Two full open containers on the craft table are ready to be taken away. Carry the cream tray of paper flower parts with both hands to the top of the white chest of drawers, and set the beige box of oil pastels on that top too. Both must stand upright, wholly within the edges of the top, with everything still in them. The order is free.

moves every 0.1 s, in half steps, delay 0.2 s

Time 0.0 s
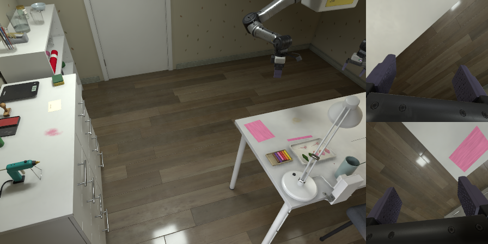C544 R639706566507599487469490405094e611665650 L771723596487599497417490555094e846674641

hold
B500498498
B500492491
B500484482
B500476472
B501468464
B503460456
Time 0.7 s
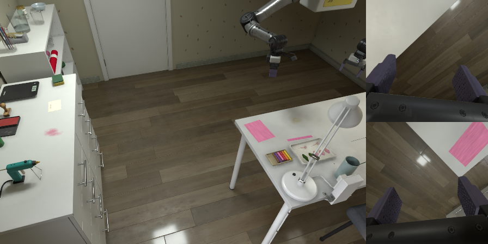C544 R631706569506599487466490407094e606665652 L763723594487599498419491558094e842674637

B504453450
B506447443
B509443438
B513439434
B517437432
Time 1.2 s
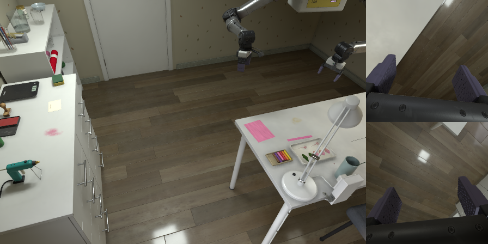C544 R581706586503599486447490416094e574665674 L716723582486599501434490574094e800674606

B520435429
B524436429
B528438428
B530441431
B532445433
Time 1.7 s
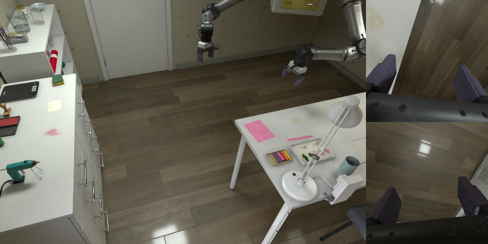C544 R530706610500599485428490432094e548665695 L660723574487599504454490588094e754674580

B532451437
B531457442
B530463448
B527469455
B523476463
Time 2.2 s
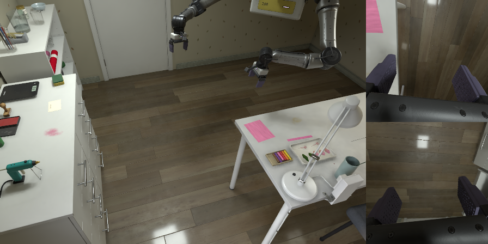C544 R486706640496599486413490453094e524665720 L602723571489599507478490597094e688674551

B519482471
B513488479
B507493488
hold
hold
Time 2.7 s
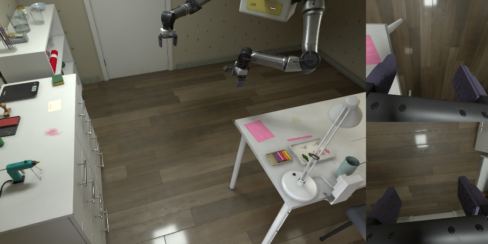C544 R473706652495599486408490462094e518665728 L581723572489599508488491599094e666674544

hold
hold
hold
R500502500 L500502500
R500508500e500508500 L500508500e500508500
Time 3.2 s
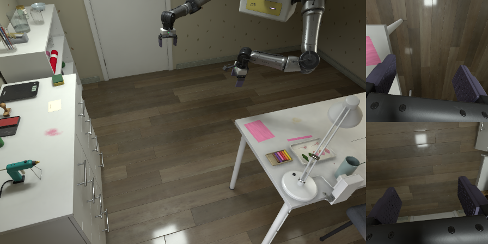C544 R473706653495599486408490462094e518665729 L581723572489599508488490599094e665674544

R500518500e500518500 L500518500e500518500
R500526500e500528500 L500526500e500528500
R500536500e500536500 L500534500e500536500
R500544500e500542500 L500544500e500542500
R500552500e502546500 L500552500e500544502
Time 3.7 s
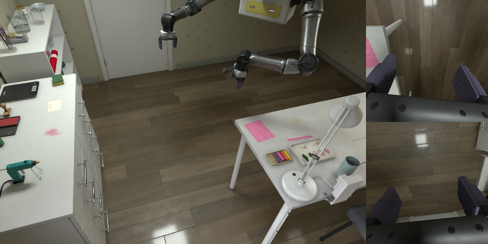C544 R473711653495599486408490462094e518669729 L581728572489599508488490599094e664678544

R500550500e502544500 L500550500e500544502
R502542500e500542500 L502542500e500542500
R502542500e500542500 L500542500e500542500
R500540500e500542500 L500540500e500542500
R500540500e500542500 L500540500e500542500
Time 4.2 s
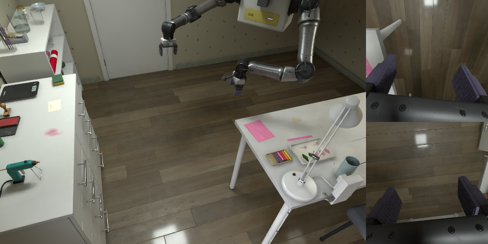C544 R473724653495599486408490462094e518681728 L581741572489599508488490599094e664690544

R500540500e500542500 L500542500e500540500
R500544500e500542500 L500544500e500542500
R500540500e500540500 L500540500e500540500
R500540500e500540500 L500540500e500540500
R500538500e500540500 L500538500e500540500
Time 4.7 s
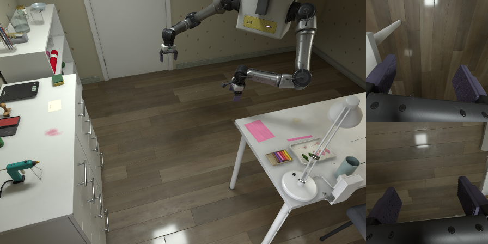C544 R473736653495599486408490462094e519693728 L581753572489599508488491599094e664702544

R500540500e500540500 L500538500e500540500
R500540500e500540500 L500538500e500540500
R500540500e500540500 L500540500e500540500
R500540500e500540500 L500540500e500540500
R500540500e500540500 L500540500e500540500
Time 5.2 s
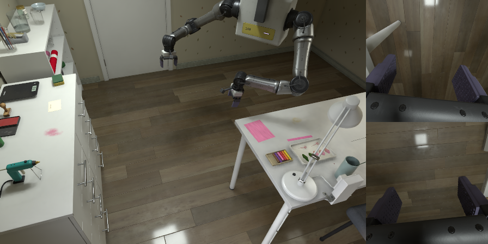C544 R473747653495599486408490462094e519704728 L581764572489599508488490599094e665713544

R500538500e500540500 L500538500e500540500
R500538500e500540500 L500540500e500540500
R500538500e500540500 L500538500e500540500
R500534500e498538502 L500534500e498538498
R500524500e496530502 L500524500e498532496
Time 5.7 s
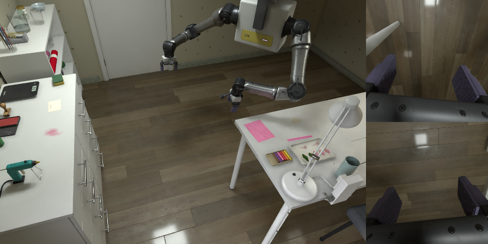C544 R473759653495599486408490462094e519717728 L581776572489599508488491599094e664726544

R500514500e498518502 L500514500e500520498
hold
hold
hold
L500502500
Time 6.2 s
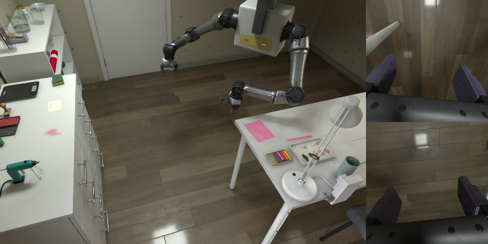C544 R473762653495599486408490462094e518722729 L581779572489599508488491599094e664731544

hold
R503496494500492502460 L500494496500492500496
R510488481497472506460 L503480490502470500500
R517478463495448510460 L508464483506444503500
R527468446493424515460 L512450475508420505500
R534462435492408521460 L515440467512404505500
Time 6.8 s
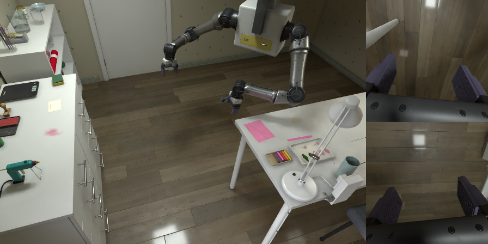C544 R475760650494599484415486449088e517720729 L582776571488599508473489596094e665731544

R536460433492404525460 L517438461516398505500e537516513
R534458431494404528460 L520442456517396508500
R534456431493402532462 L522448452519396510500
R534456431495404536500 L525454446521398510500
R536458431497404540500 L527460442525396510500
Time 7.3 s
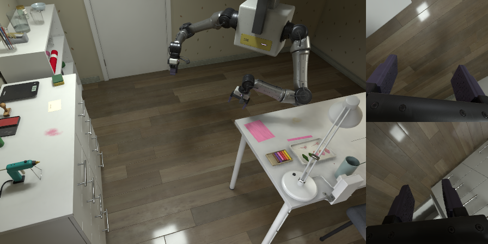C544 R484749632491595471490470405043e508711725 L587760560475597504409476533090e675734546

R536458431496406542500 L527468438527398512500e536522527
R536456431498408544500 L530476434529400513500e533524531
R534456433500410548500 L532482434533400515500e529522533
R534458431501410552500 L532488433535400515500e525524534
R534458431501412554500 L534496431537402515500e519526536
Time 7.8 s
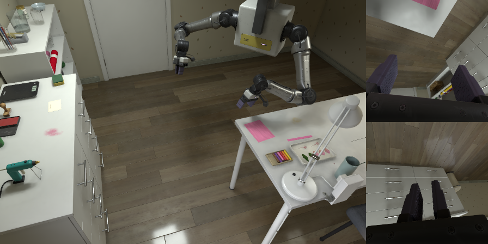C544 R494737613486590458577484438019e498706715 L595750544463593498428470438090e685739552

R534456431505416557500 L534502431539404515500e511526537
R534456431507416559500 L532504433543404516500e501526538
R534456431509418561500 L532506433545406518500e491526537
R534456433511420563500 L532506431545408518500e483524535
R534456433512422567500 L532506431547408518500
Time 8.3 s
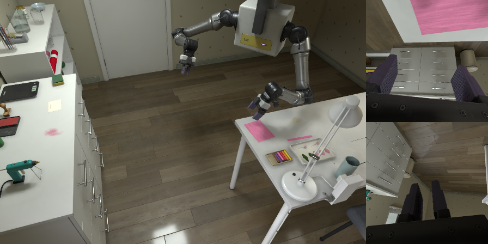C544 R504724592478581446589540523019e492709692 L605750522452587493522505402090e689747564

R534456433514424569500 L532504431550408520500
R534456431516426570500 L534506431552410523500
R534456433518430572500 L534506433552412523500
R534456433522432574500 L532504433554412523500
R534456433524434576500 L532504431558414523500
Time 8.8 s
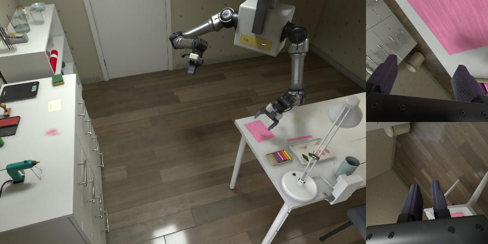C544 R513713575470572438522569569019e490706674 L614751505443582489576547456090e682751570

R534456433525436576500 L532504429560416523500e441494489
R534456435528440575500 L532504431560418525500
R531458438530444573500 L532504433560420525500
R529464446526452567500 L534504431564420528500
R522472458520466550500 L534502429566422528500
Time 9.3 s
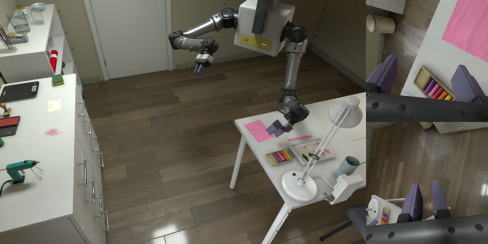C544 R522701556460562433437534570019e490694650 L623753486435574485559562551090e668750568

R512482473513478531500 L534502431566424528500
R505492488507490513500 L532502434564428528500
L527502442558438525500
L520500456542454520500
L513498471527472512500
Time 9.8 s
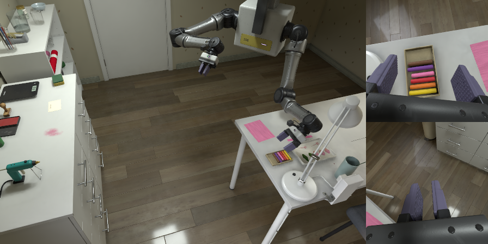C544 R526695548455558432416500554019e492684638 L632754468428566480490518598090e657742558

L507500487512486505500
L502500496502496500500
hold
hold
L496520502498500498500
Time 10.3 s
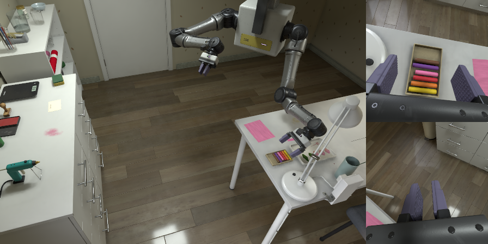C544 R526695548456558431416500554019e492684638 L635754463426564478471499596090e656737552

L490540503500500496500
L488548505
L490544503500502498500
L494540499
L496534500498500498497
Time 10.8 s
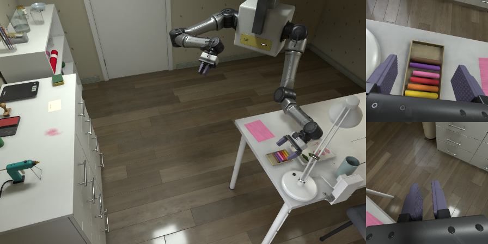C544 R526695549456558431416500554019e492684638 L632764463428566479472500596090e656739554

L498530500
L498528502
L498516500500500500497
hold
L500500500500500500497
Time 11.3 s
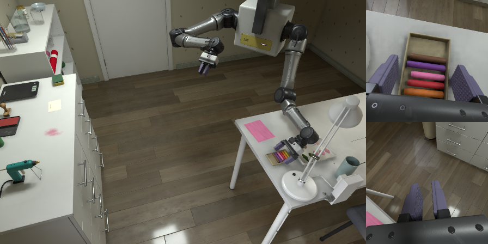C544 R526695548456558431416500554019e492684638 L631771463428566479472501596084e656739555

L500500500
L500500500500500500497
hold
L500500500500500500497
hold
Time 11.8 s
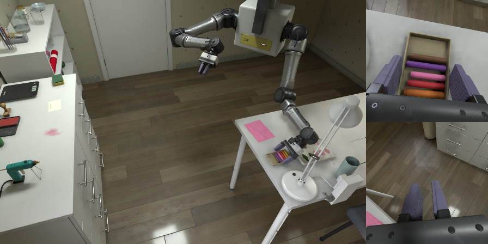C544 R526695548456558431416500554019e492684638 L631771463428566479472501596078e656739555

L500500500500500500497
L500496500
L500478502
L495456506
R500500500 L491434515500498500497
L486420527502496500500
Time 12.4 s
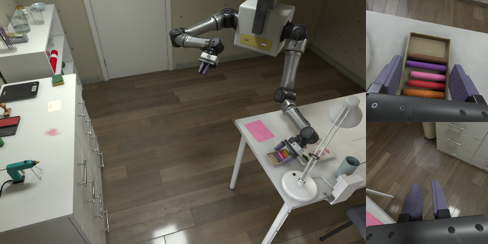C544 R526695549456558431416500554019e492684638 L631769464428566479472501596077e656739555

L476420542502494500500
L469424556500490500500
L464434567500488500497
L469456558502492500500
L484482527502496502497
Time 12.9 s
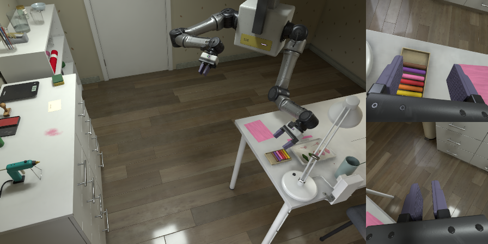C544 R526695548456558431416500554019e492684638 L627749473430567475467501594074e647742562

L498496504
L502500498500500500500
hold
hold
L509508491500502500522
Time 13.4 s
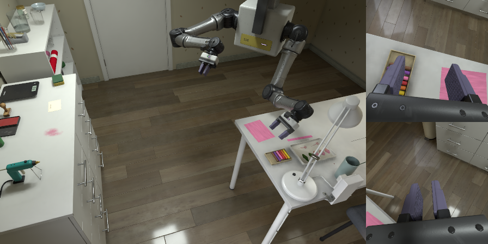C544 R527695548456558431416500554019e492684638 L623743480431566472463500593068e642744568

L522516478500504502500
L533524465500506502500
L538532459498508502500
L540532459498510502500
L537530463500508502500
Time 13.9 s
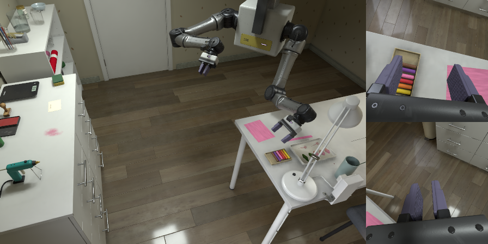C544 R526695549456558431416500554019e492684638 L627746476429566474465500594080e646743564

L529524470500506502500
L518516479500504502500
L509506491
L502502498
hold
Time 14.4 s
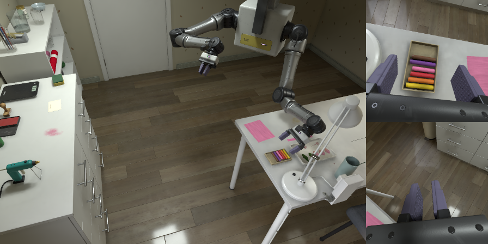C544 R526695548456558431416500554019e492684638 L635754467426564479472500596090e655740556

hold
L490520497500500498500
L482542494500500496500
L480550496500500496500
L484546497
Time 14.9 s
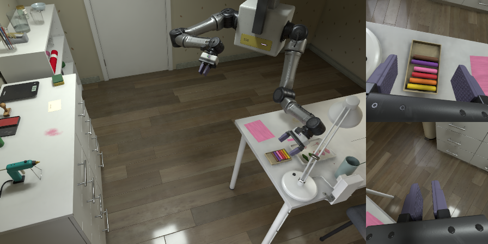C544 R527695548456558431416500554019e492684638 L634757466427565479472500596090e655740555

L490540495500500498500
R500500500 L494534495500500498497
L496530498
L496528500
L498516500
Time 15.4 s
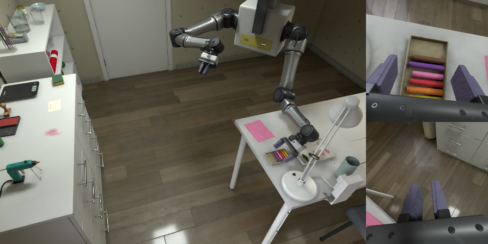C544 R526695548456558431416500554019e492684638 L631768465428566479472500596090e655740556

L500504500500500500497
hold
L500500500500500500497
hold
L500500500500500500497
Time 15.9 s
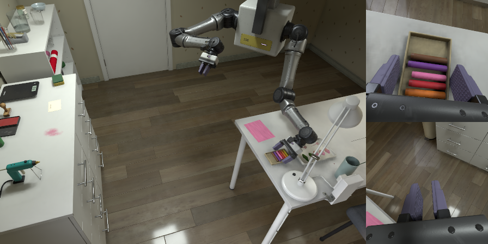C544 R526695549456558431416500554019e492684638 L631771465428566479472500596081e655740556

hold
L500500500500500500497
hold
L500496500500500500497
L500478502
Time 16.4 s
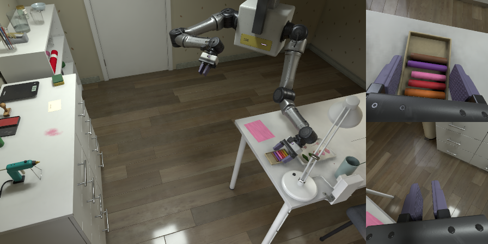C544 R526695549456558431416500554019e492684639 L631771465428566479472500596077e655740556

L497458506
L491436513500498500500
L484420525500496500500
L476418542500494500500
L471424556500492500500
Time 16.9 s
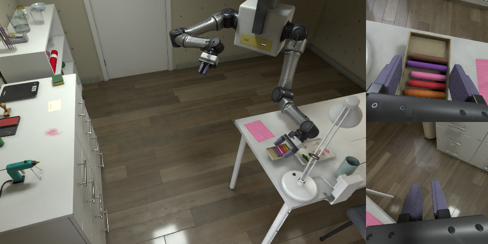C544 R526695548456558431416500554019e492684639 L629760467429567478471500596077e653740557

L466434565502488500500
L462440571502486502500
L459444575500488502500e455514558
L462448573500488500500e481520553
L464450567500488500500e506524545
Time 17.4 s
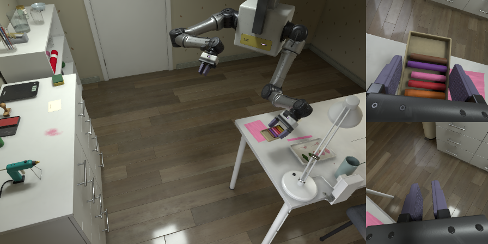C544 R526695549456558431416500554019e492684638 L621741484431566471461500592077e641744569

L469456560502490500500e519524534
L474466546502492500500e518518522
R500500500 L481478531500494500500e507510515
L491490515
hold
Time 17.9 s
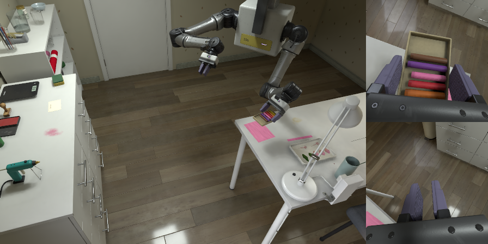C544 R526695549456558431416500554019e492684638 L612729500435567464452500588077e641749579

hold
hold
hold
hold
hold
L500500498
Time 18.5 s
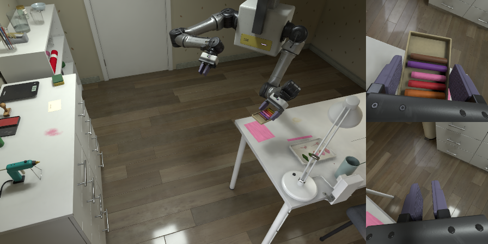C544 R526695549456558431416500554019e492684639 L612728501435566464451500587077e641750581

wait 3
B501500500
B504497499
B508493497
B513489495
B517485494
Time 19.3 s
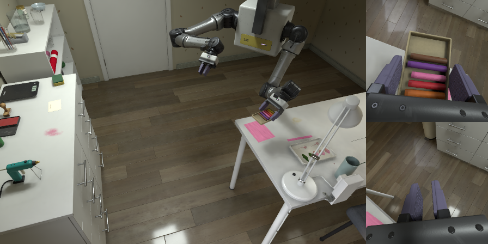C544 R525696548456558432416500555019e490684638 L611728500435567464452500587077e638750580

B522482493
B526479491
B529476489
B533474488
B537471487
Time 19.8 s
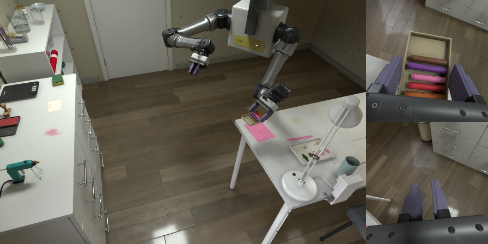C544 R508695547454558433418500557019e474684638 L592728496434566465454500589077e620750575

B540468486
B544466485
B547465485
B550464484
B553463483
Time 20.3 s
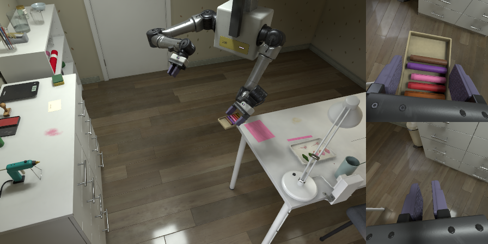C544 R479695545450558435421500561019e452684638 L560728491432566469458500591077e596750568

B555462482
B558461481
B560461480
B561462481
R500500498 B562462481
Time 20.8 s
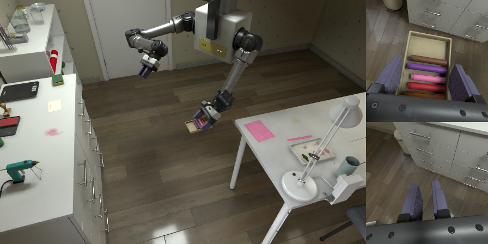C544 R438695543446558439425500566019e417684637 L516729483430566473465500594077e556750558

B563463480
B563465480
B562466481
B562467482
L502500500 B561469482
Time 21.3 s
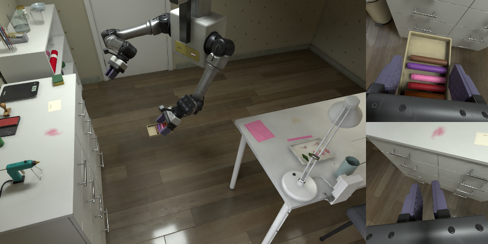C544 R393695540442558443430500572019e379684636 L465728475428566479472500596077e512750546

B559471482
B557473483
B555475484
B553477484
B549479485
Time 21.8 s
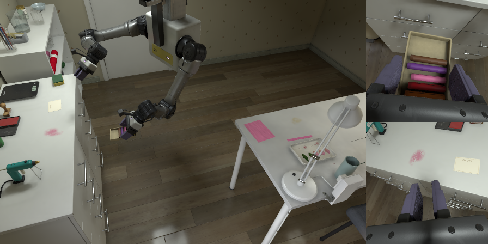C544 R348695538438558447436500577019e339684634 L416728467427566484479500598077e464750534

B545481487
B541484488
B537486489
B533488490
B528490492
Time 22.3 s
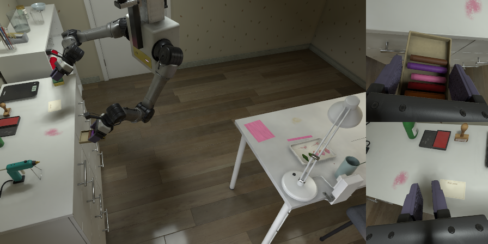C544 R321695537435558450439500580019e319684634 L384728463426566488484500599077e439750529

B523491494
B518493495
B509497496
hold
hold
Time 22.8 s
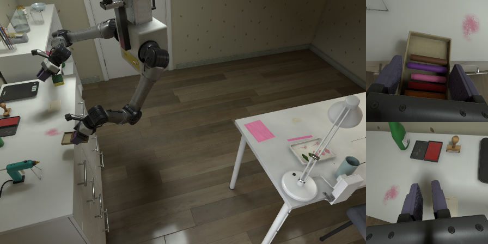C544 R304695537434558452442500581019e305684633 L365728461426566490487500599077e422750525

hold
hold
hold
hold
hold
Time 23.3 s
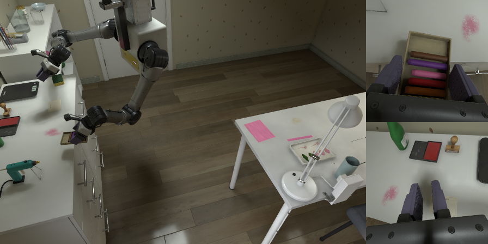C544 R304695537433558453442500582019e305684634 L365728461426566490487500599077e422750525

L480504494
L455506488500502500500
L431508482500504500500
L418512477500504500500
L410514474500504500500
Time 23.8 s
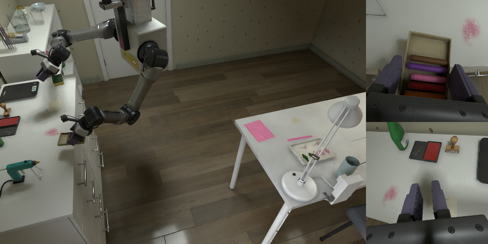C544 R304695537433558453442500582019e304684634 L358730459426567491488500599077e418747523

L408514474
L416520477500502502500
L429530482500504502500
L453546488
L474552494e506504495
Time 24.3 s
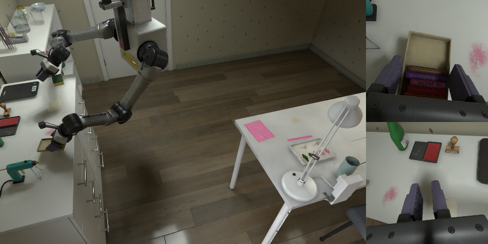C544 R303695537433558453442500582019e304684634 L337734453425566494491500600077e410740518

L490546497
L498532498
L498520498
L498516500
L500510500
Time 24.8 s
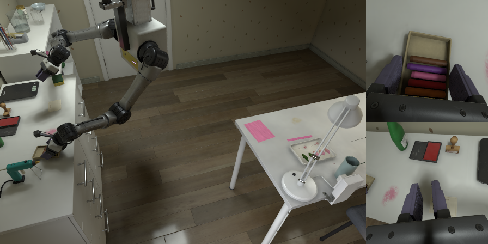C544 R304695537433558453442500582019e304684634 L329745451425566494492500600077e410740516

hold
hold
L502504500500500498508
L502502500500500498513
hold
hold
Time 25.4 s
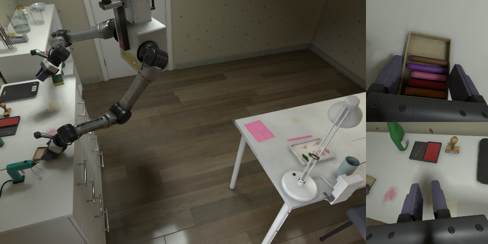C544 R303695537433558453442500582019e304684634 L329746451425566494492500600077e410740517

hold
hold
hold
L500494500
L502474500
L504450502
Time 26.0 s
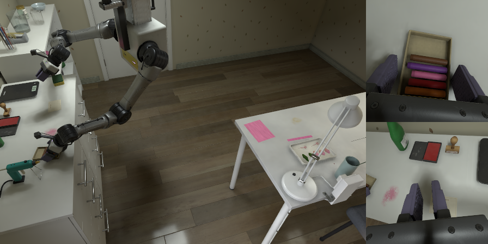C544 R303695537433558453442500582019e304684634 L329747451426567494492500600090e410740516

L507424507498498502500
L511408515490502501500
L510420523460526497500
L508442525428552492497
L508462521416564491500e550516450
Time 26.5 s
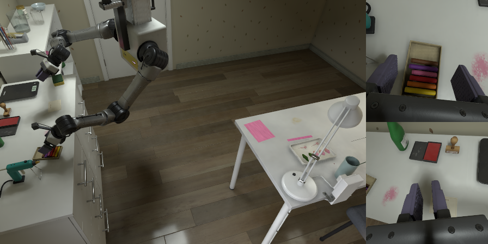C544 R303695537433558453442500582019e304684634 L331731453425566492492503600090e407738516

L506474519417566489500
L504480518415568487497
L502480518415566485500
L502482520417566485497
L504482520415566483500
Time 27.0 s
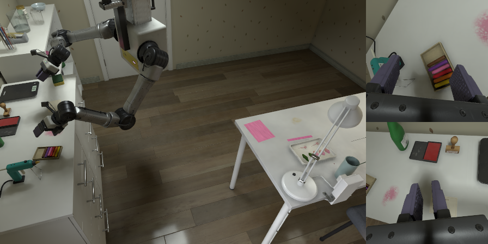C544 R304695537434558453442500582019e305684634 L333720459425565485546566559084e419740504

L504482520415564481497
L504480522415564481500
L504482522418562479497
L504482522416562477500
L502482522416562475497
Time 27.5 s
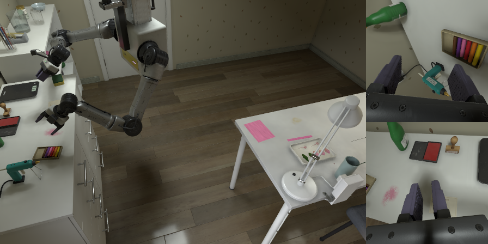C544 R303695537434558453442500582019e304684634 L334715465426563478566565462078e431736487

L502482522416562473500
L504482522416562471497
L504482522416562469500
L504482522417562467497
L504480522419560467500
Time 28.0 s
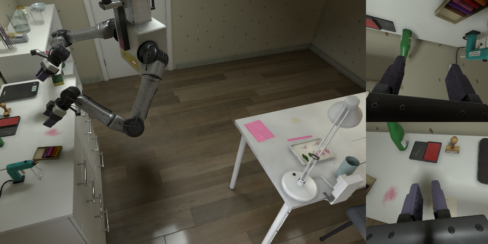C544 R303695537433558453442500582019e304684634 L335710471427562471531492405069e438723471

L504480522419560465497
L504482522419560463500
L504482522419560461497
L504482522419560459500
L504482522419558459497e488430479
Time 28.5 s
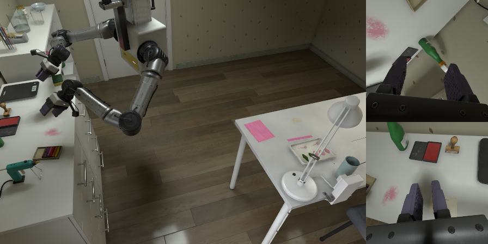C544 R303695537433558453442500582019e305684634 L336705477429560464466426442063e438706461

L504482522421558457500
L504482522422558455497
L504482522422558455500
L504482522426556453497
L504484520432550456500
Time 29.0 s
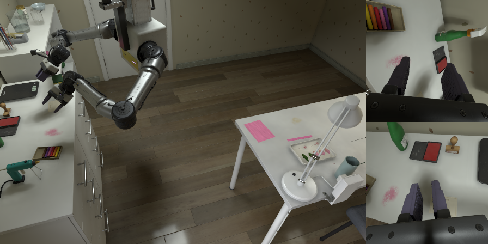C544 R303695537433558453442500582019e304684634 L337700483431559458428439532054e434687456

L503486516447540465497
L501492512464528475500
L501496506481514486497
hold
L500500500500500500497
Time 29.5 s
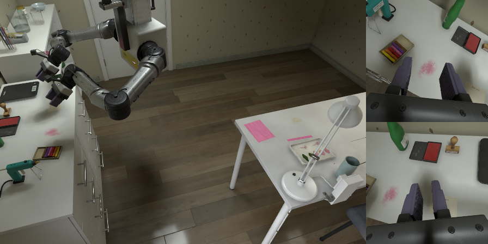C544 R303695537433558453442500582019e304684634 L338696488434558453441497580048e430673456

hold
L500500500500500500497
hold
L500500500500500500497
hold
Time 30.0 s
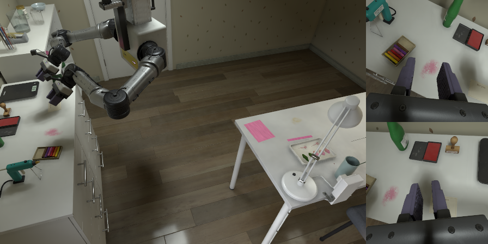C544 R303695537433558453442500582019e304684634 L338696488434558452442501582039e430673456

L500500500500500500497
hold
L500500500500500500497
hold
L500500500500500500497
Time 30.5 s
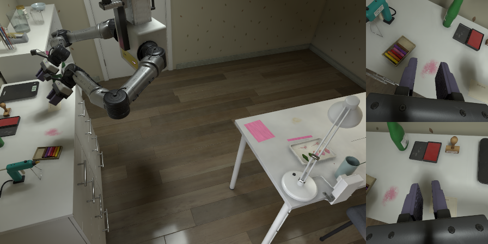C544 R303695537433558453442500582019e304684634 L338696488434558452442501582030e430673456

hold
L500500500500500500497
hold
L500500500500500500497
B498501502
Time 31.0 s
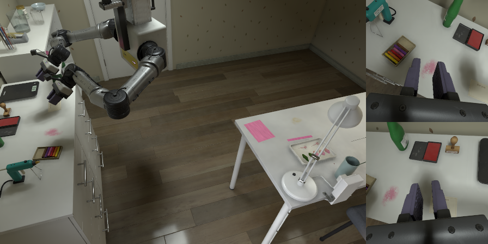C544 R303695537433558453442500582019e304684634 L338696488434558452442501582024e430673456

B494502507
B489503512
B485505516
B481508520
L502500498500500500497 B476509525
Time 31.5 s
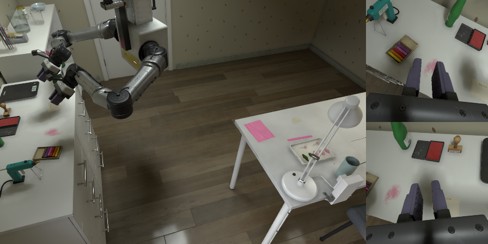C544 R307695535434558451441500580019e306684632 L342696487435558451441501580021e435673457

B472510529
B469513533
B465516537
B461519541
B458522544
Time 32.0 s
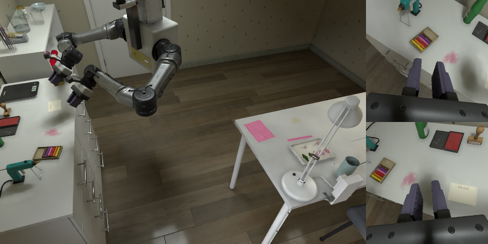C544 R328695527440558445433500574019e318684622 L368696482440558445433501574021e463673461

B455525547
B452529550
B450533553
B449537555
B449540556
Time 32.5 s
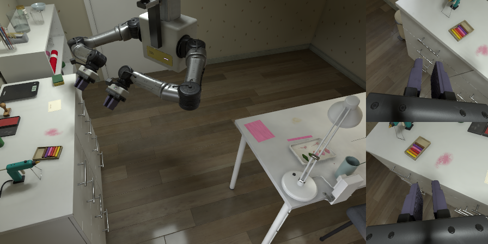C544 R369695513450558436421500561019e342684606 L416696476450558435421501561018e513673472

B448544558
B448548560
B450552561
B452554561
B454556561
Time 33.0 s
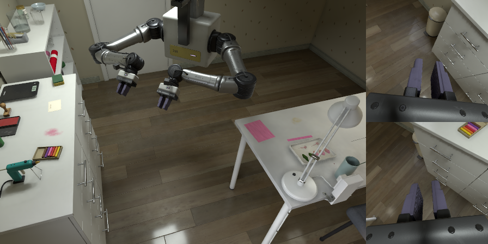C544 R428695501465558426409500542019e382684586 L482696476466558426409501543018e578673493

B458559560
B461560560
B463560559
B468560558
B472560557
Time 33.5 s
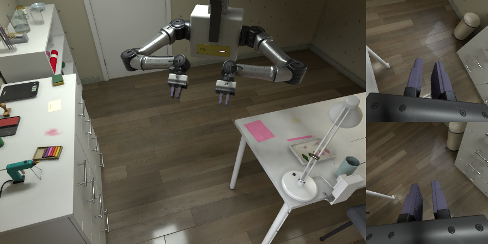C544 R504695495486558420402500518019e442684563 L563696484486558420402501518018e657673529

B475558555
B479556552
B483553550
B486549547
B489546543
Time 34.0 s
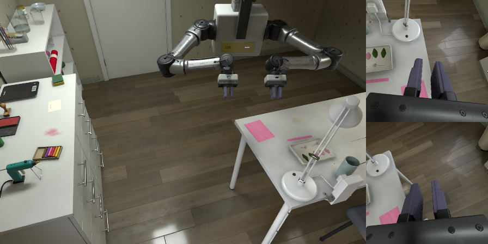C544 R562695496501558418400500499019e483684552 L622696497501558418400501499018e700673554

B491542540
B493538536
B496534533
B497529528
B497524524
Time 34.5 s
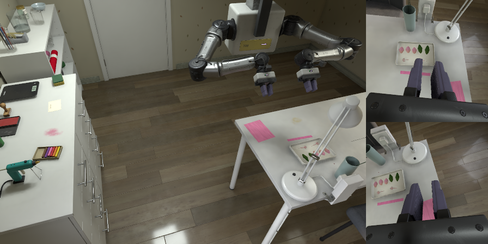C544 R614696502515558420402500481019e530684541 L673696513516558420402501481018e743673584

B498520520
B500515516
B500511511
B499506506
hold
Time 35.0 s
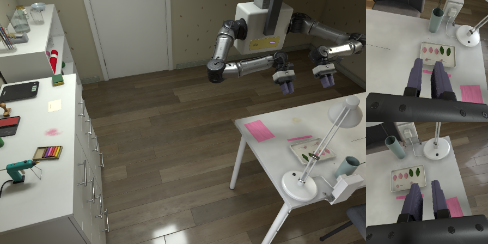C544 R636696505522558421404500474019e546684539 L694696521522558422403501474018e756673595

hold
hold
hold
hold
hold
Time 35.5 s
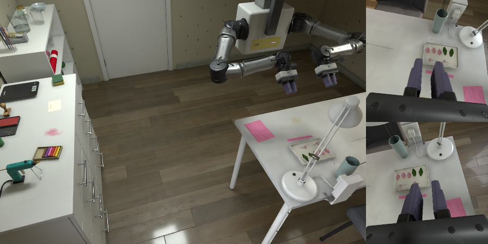C544 R639695505522558421404500473019e548684538 L696696521523558422404501473018e757673597

hold
R503520494 L501520494
R505544488502500500500 L503544488502500500500
R508568483504500500500 L504566482504500502500
R510584479504498502500 L504582478504500502500
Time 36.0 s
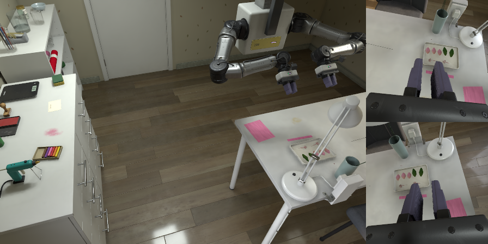C544 R639697505522558421404500473019e548685539 L696697521523558422404501473018e757674597

R512592475504498502500 L506592474504498500500
R512594475506500501500 L506594472504498502500
R513594471506500501500 L505592470504500502500
R515592467 L507590466504500502500
R518586459502500500500 L508584457504500502500
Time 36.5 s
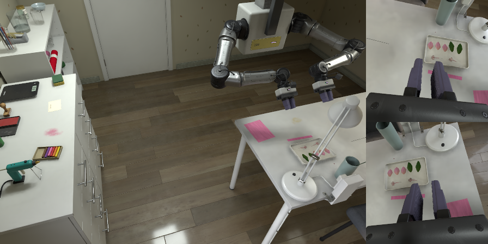C544 R642720499522561424404500472019e550696541 L698720515522561424404500472018e755685596

R520582452504500500500 L510582449
R525574442 L513576441502500500500
R527568438 L514568435
R530558436 L514558433
R527550438 L513550437
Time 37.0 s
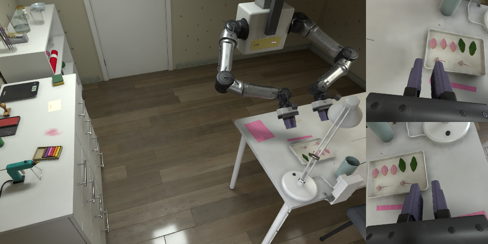C544 R647744486522564426404500472019e559705542 L701744502522564426404500472018e747696592

R522536452 L510536449
R515522467 L507522464
R507510485 L501510484
L500504496
L500500500
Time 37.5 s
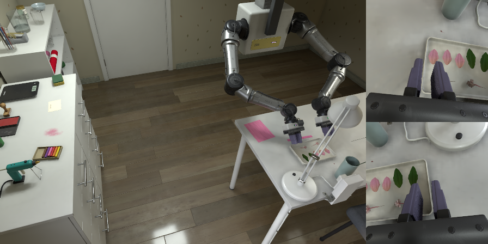C544 R654756472522564426404500472019e573709542 L704756487522564426404500472018e736701586

hold
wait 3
L498498500
hold
hold
hold
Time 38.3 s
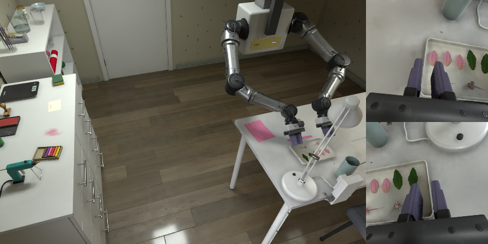C544 R654756472522564426404500472019e573709542 L704756486522564426404500472018e736701586

R506514482502498502500 L505516488
R511528467 L508532477
R511534467 L510538475
R508538473 L508536481
R506536480 L505534488
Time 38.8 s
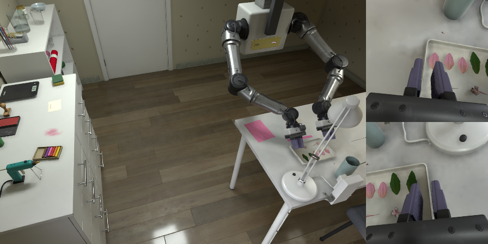C544 R656761466522565427404500471019e580709543 L705762482522564426404500472018e731704584

R503530488500500500494 L503530492500500500494
R501526492 L503526492
R501524494 L501524494
R500516498 L500516498
L500504500500500500496
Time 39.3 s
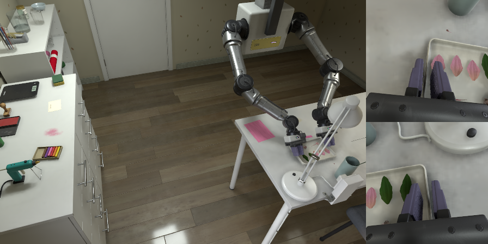C544 R657770463522565427404500471016e587712545 L706770480522564426404500472012e725708583

R502500500500500500496
L500498500500500500497
R500500500500500500497 L500500500
hold
hold
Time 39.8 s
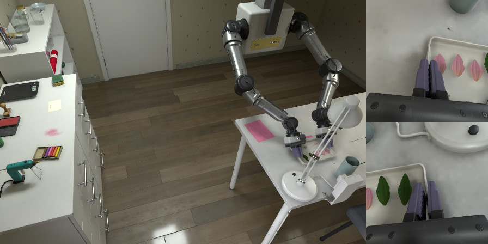C544 R657770463522565427404500471004e588712545 L706770480522564426404500472003e725708583

R497478506 L502478504
R497454514500502500497 L501454510
R496434526500504500500 L500434520500504500500
R492426543500508500500 L499426530500508500500e563454515
R488428567500512500504 L498428544500512500500
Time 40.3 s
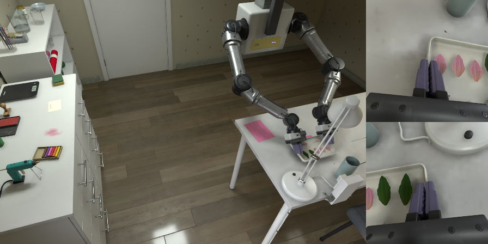C544 R656764465521565427404500473003e584711544 L706764481521564426404500472003e728706584

R487434583500516500500 L497432554502516500500
R486440591500518500500 L497438558502518500500
R486442593500518500500 L495442558500520500500
R486444593500518500500 L495442558500520500500
R488444595500518500500 L493442560500520500500
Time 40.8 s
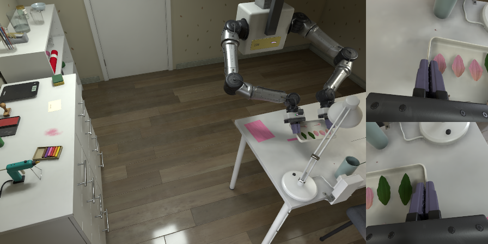C544 R653745486510565424401500487003e571708542 L704745495510564424401500487003e746694591

R488448591502518500500 L493446558502518500500
R491452584502518500500 L494450552502518500500
R492462564500514502500 L497460538500514500500
R494474544500508502500 L498472526500508500500
R496488522500504500500 L499486512500504500500
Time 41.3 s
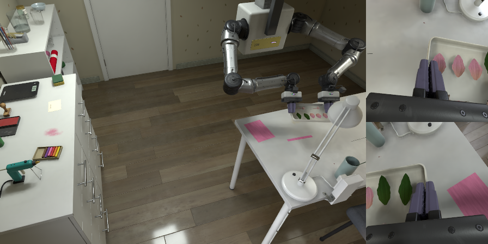C544 R650730511496564424400500505003e570707542 L702730511496564424400500506003e760684602

hold
R500500500
hold
hold
B500498498
B501493494
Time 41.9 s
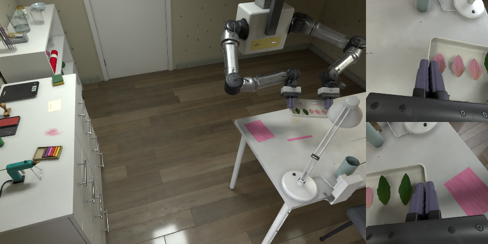C544 R649728514494564424400500508003e571707542 L701728512494564424400499508003e761683604

B501488489
L498498496 B500484484
B500479479
B501475476
L500500498 B502470472
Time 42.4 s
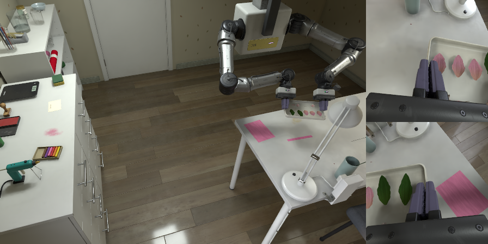C544 R638728512491564424401500511003e563707542 L690728508491564424401500512003e756683598

B503465468
B504460463
B506457460
B508453457
B509449454
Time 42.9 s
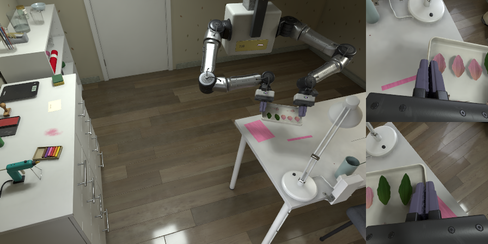C544 R603728505482564426403500524003e534707545 L654728495482564426403500524003e732683578

B512445451
B516442448
B519439446
B522438445
B526437444
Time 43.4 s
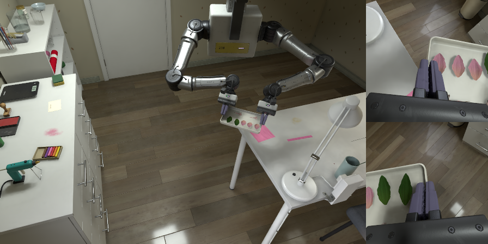C544 R547728499469564430409500541003e488707551 L595728480468564431409500541003e689683548

B529436442
B533436441
B536437440
B539437440
B542440440
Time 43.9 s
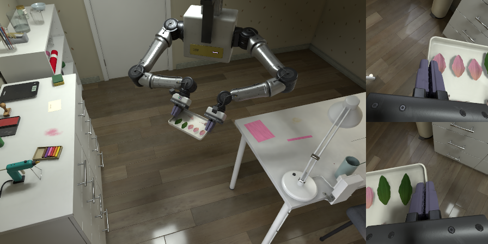C544 R481728498454564439420500560003e435707562 L523728468454564439420500560003e630683515

B544444441
B545447442
B545450444
B546454445
B547458446
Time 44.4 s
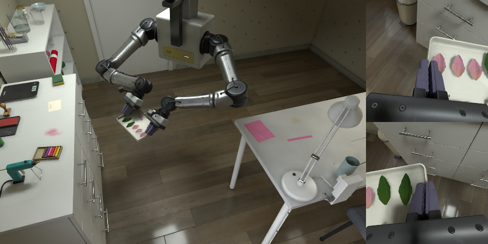C544 R415728503441564451436500577003e385707577 L449728464441564451436500577003e564682487

B546462448
B544467452
B542471455
B539474458
B536478461
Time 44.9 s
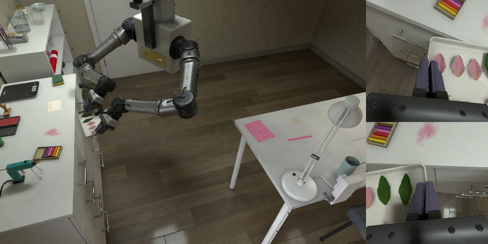C544 R358728513432564465454500589003e341707594 L384728468432564465454500589003e493682465

B534481464
B530484468
B526487472
B522490476
B518493481
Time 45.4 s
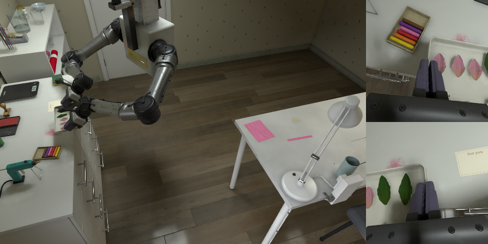C544 R329728522428564473465500594003e324707604 L349728474428564474465500594003e461683458

B514495485
B509496490
B504498494
hold
hold
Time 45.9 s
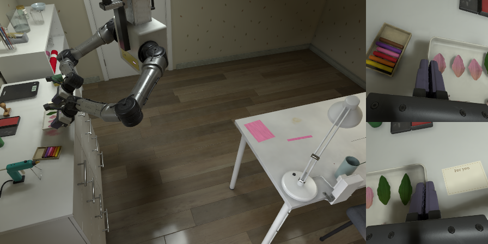C544 R317728527427564478471500596003e315707609 L334728478427564478471500596003e442682454

hold
hold
hold
hold
hold
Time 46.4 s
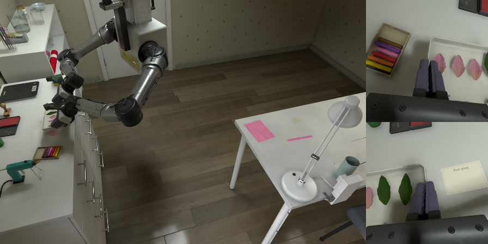C544 R317728527427564478471500596003e315707610 L334728478427564478471499596003e441682454

R480510494500500500500 L480510494500500500500
R459520490 L459520490
R439530487 L439530487
R433538482 L433536482
R445546485 L445544485
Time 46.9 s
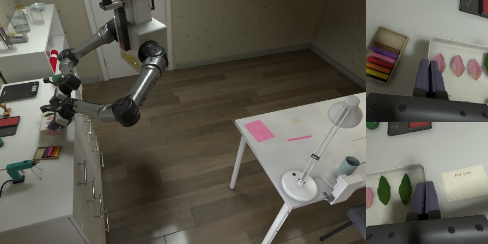C544 R311731525427564478471500596003e314707611 L328731477427565479472499596003e437684455

R465550489500500500500 L465546489
R482546494 L482544494
R492538497 L494536497
R496528498 L498528498
R498522498 L498520498
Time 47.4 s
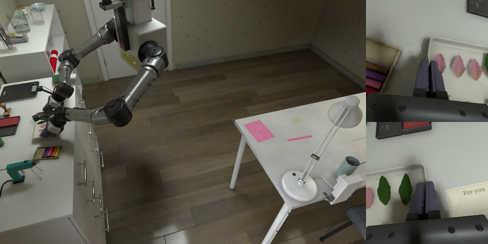C544 R301742523427564479472500596003e315710612 L317742474427565479472499596003e427690461

L500510500
hold
hold
R502502500500500500510 L502502500500500500510
R502500500500500500513 L502502500500500500513
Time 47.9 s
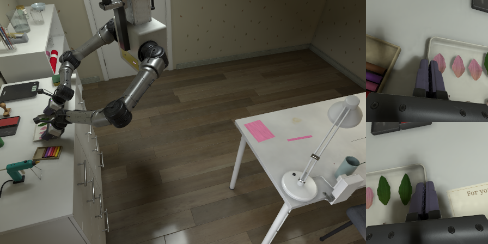C544 R300745522426564478472500596003e316711612 L317745473427564478471500596003e426692462

hold
hold
L500500502
hold
hold
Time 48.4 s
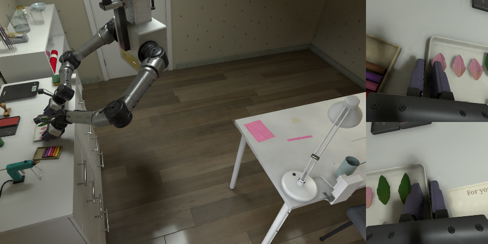C544 R300745522426564478472500596016e316711612 L317746473427564478471500596016e426692462

R500496500 L500496500
R502480502 L504480500
R506460503 L506460501
R514440503 L514440503
R524426506500500500531 L526426506500500500531
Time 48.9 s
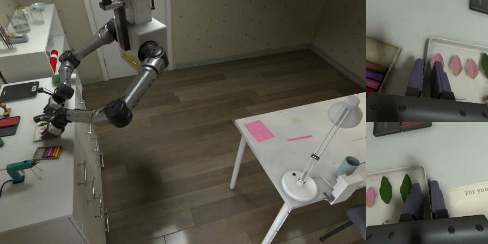C544 R301741523426564478472500596016e315710612 L318741474427564478471500596016e427690461

R537422511 L537422511
R549426514 L547424514
R553434515 L553432515
R551444514 L551444514
R539458511 L539460511
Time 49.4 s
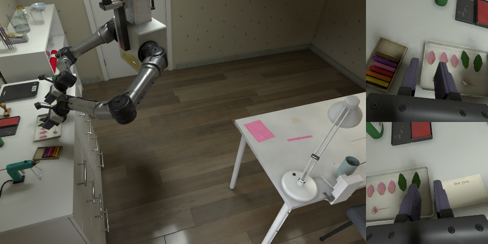C544 R312721526427564478471500596033e313703610 L329721477426564478471500596038e437678455

R527472508 L525472508
R514486503 L514486505
R504496500
hold
hold
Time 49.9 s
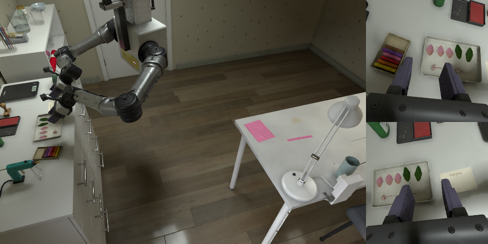C544 R318714528427564478471500596047e313701608 L335714479426564478471500596047e442675453

hold
hold
hold
hold
hold
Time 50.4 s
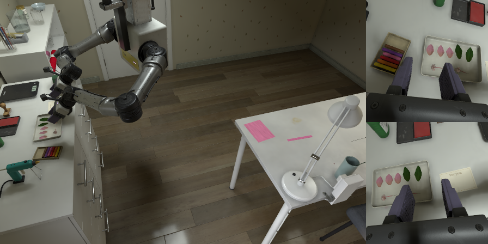C544 R318714528426564478472500596047e313701608 L335714479427564478471500596047e442675453

hold
hold
hold
hold
hold
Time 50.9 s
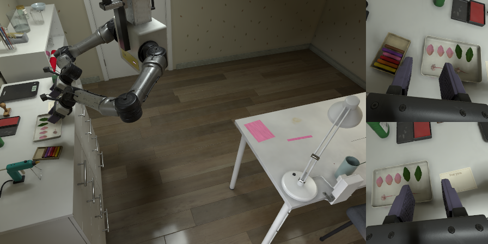C544 R318714528426564478472500596047e313701608 L335714479427564478471500596047e442675453

done
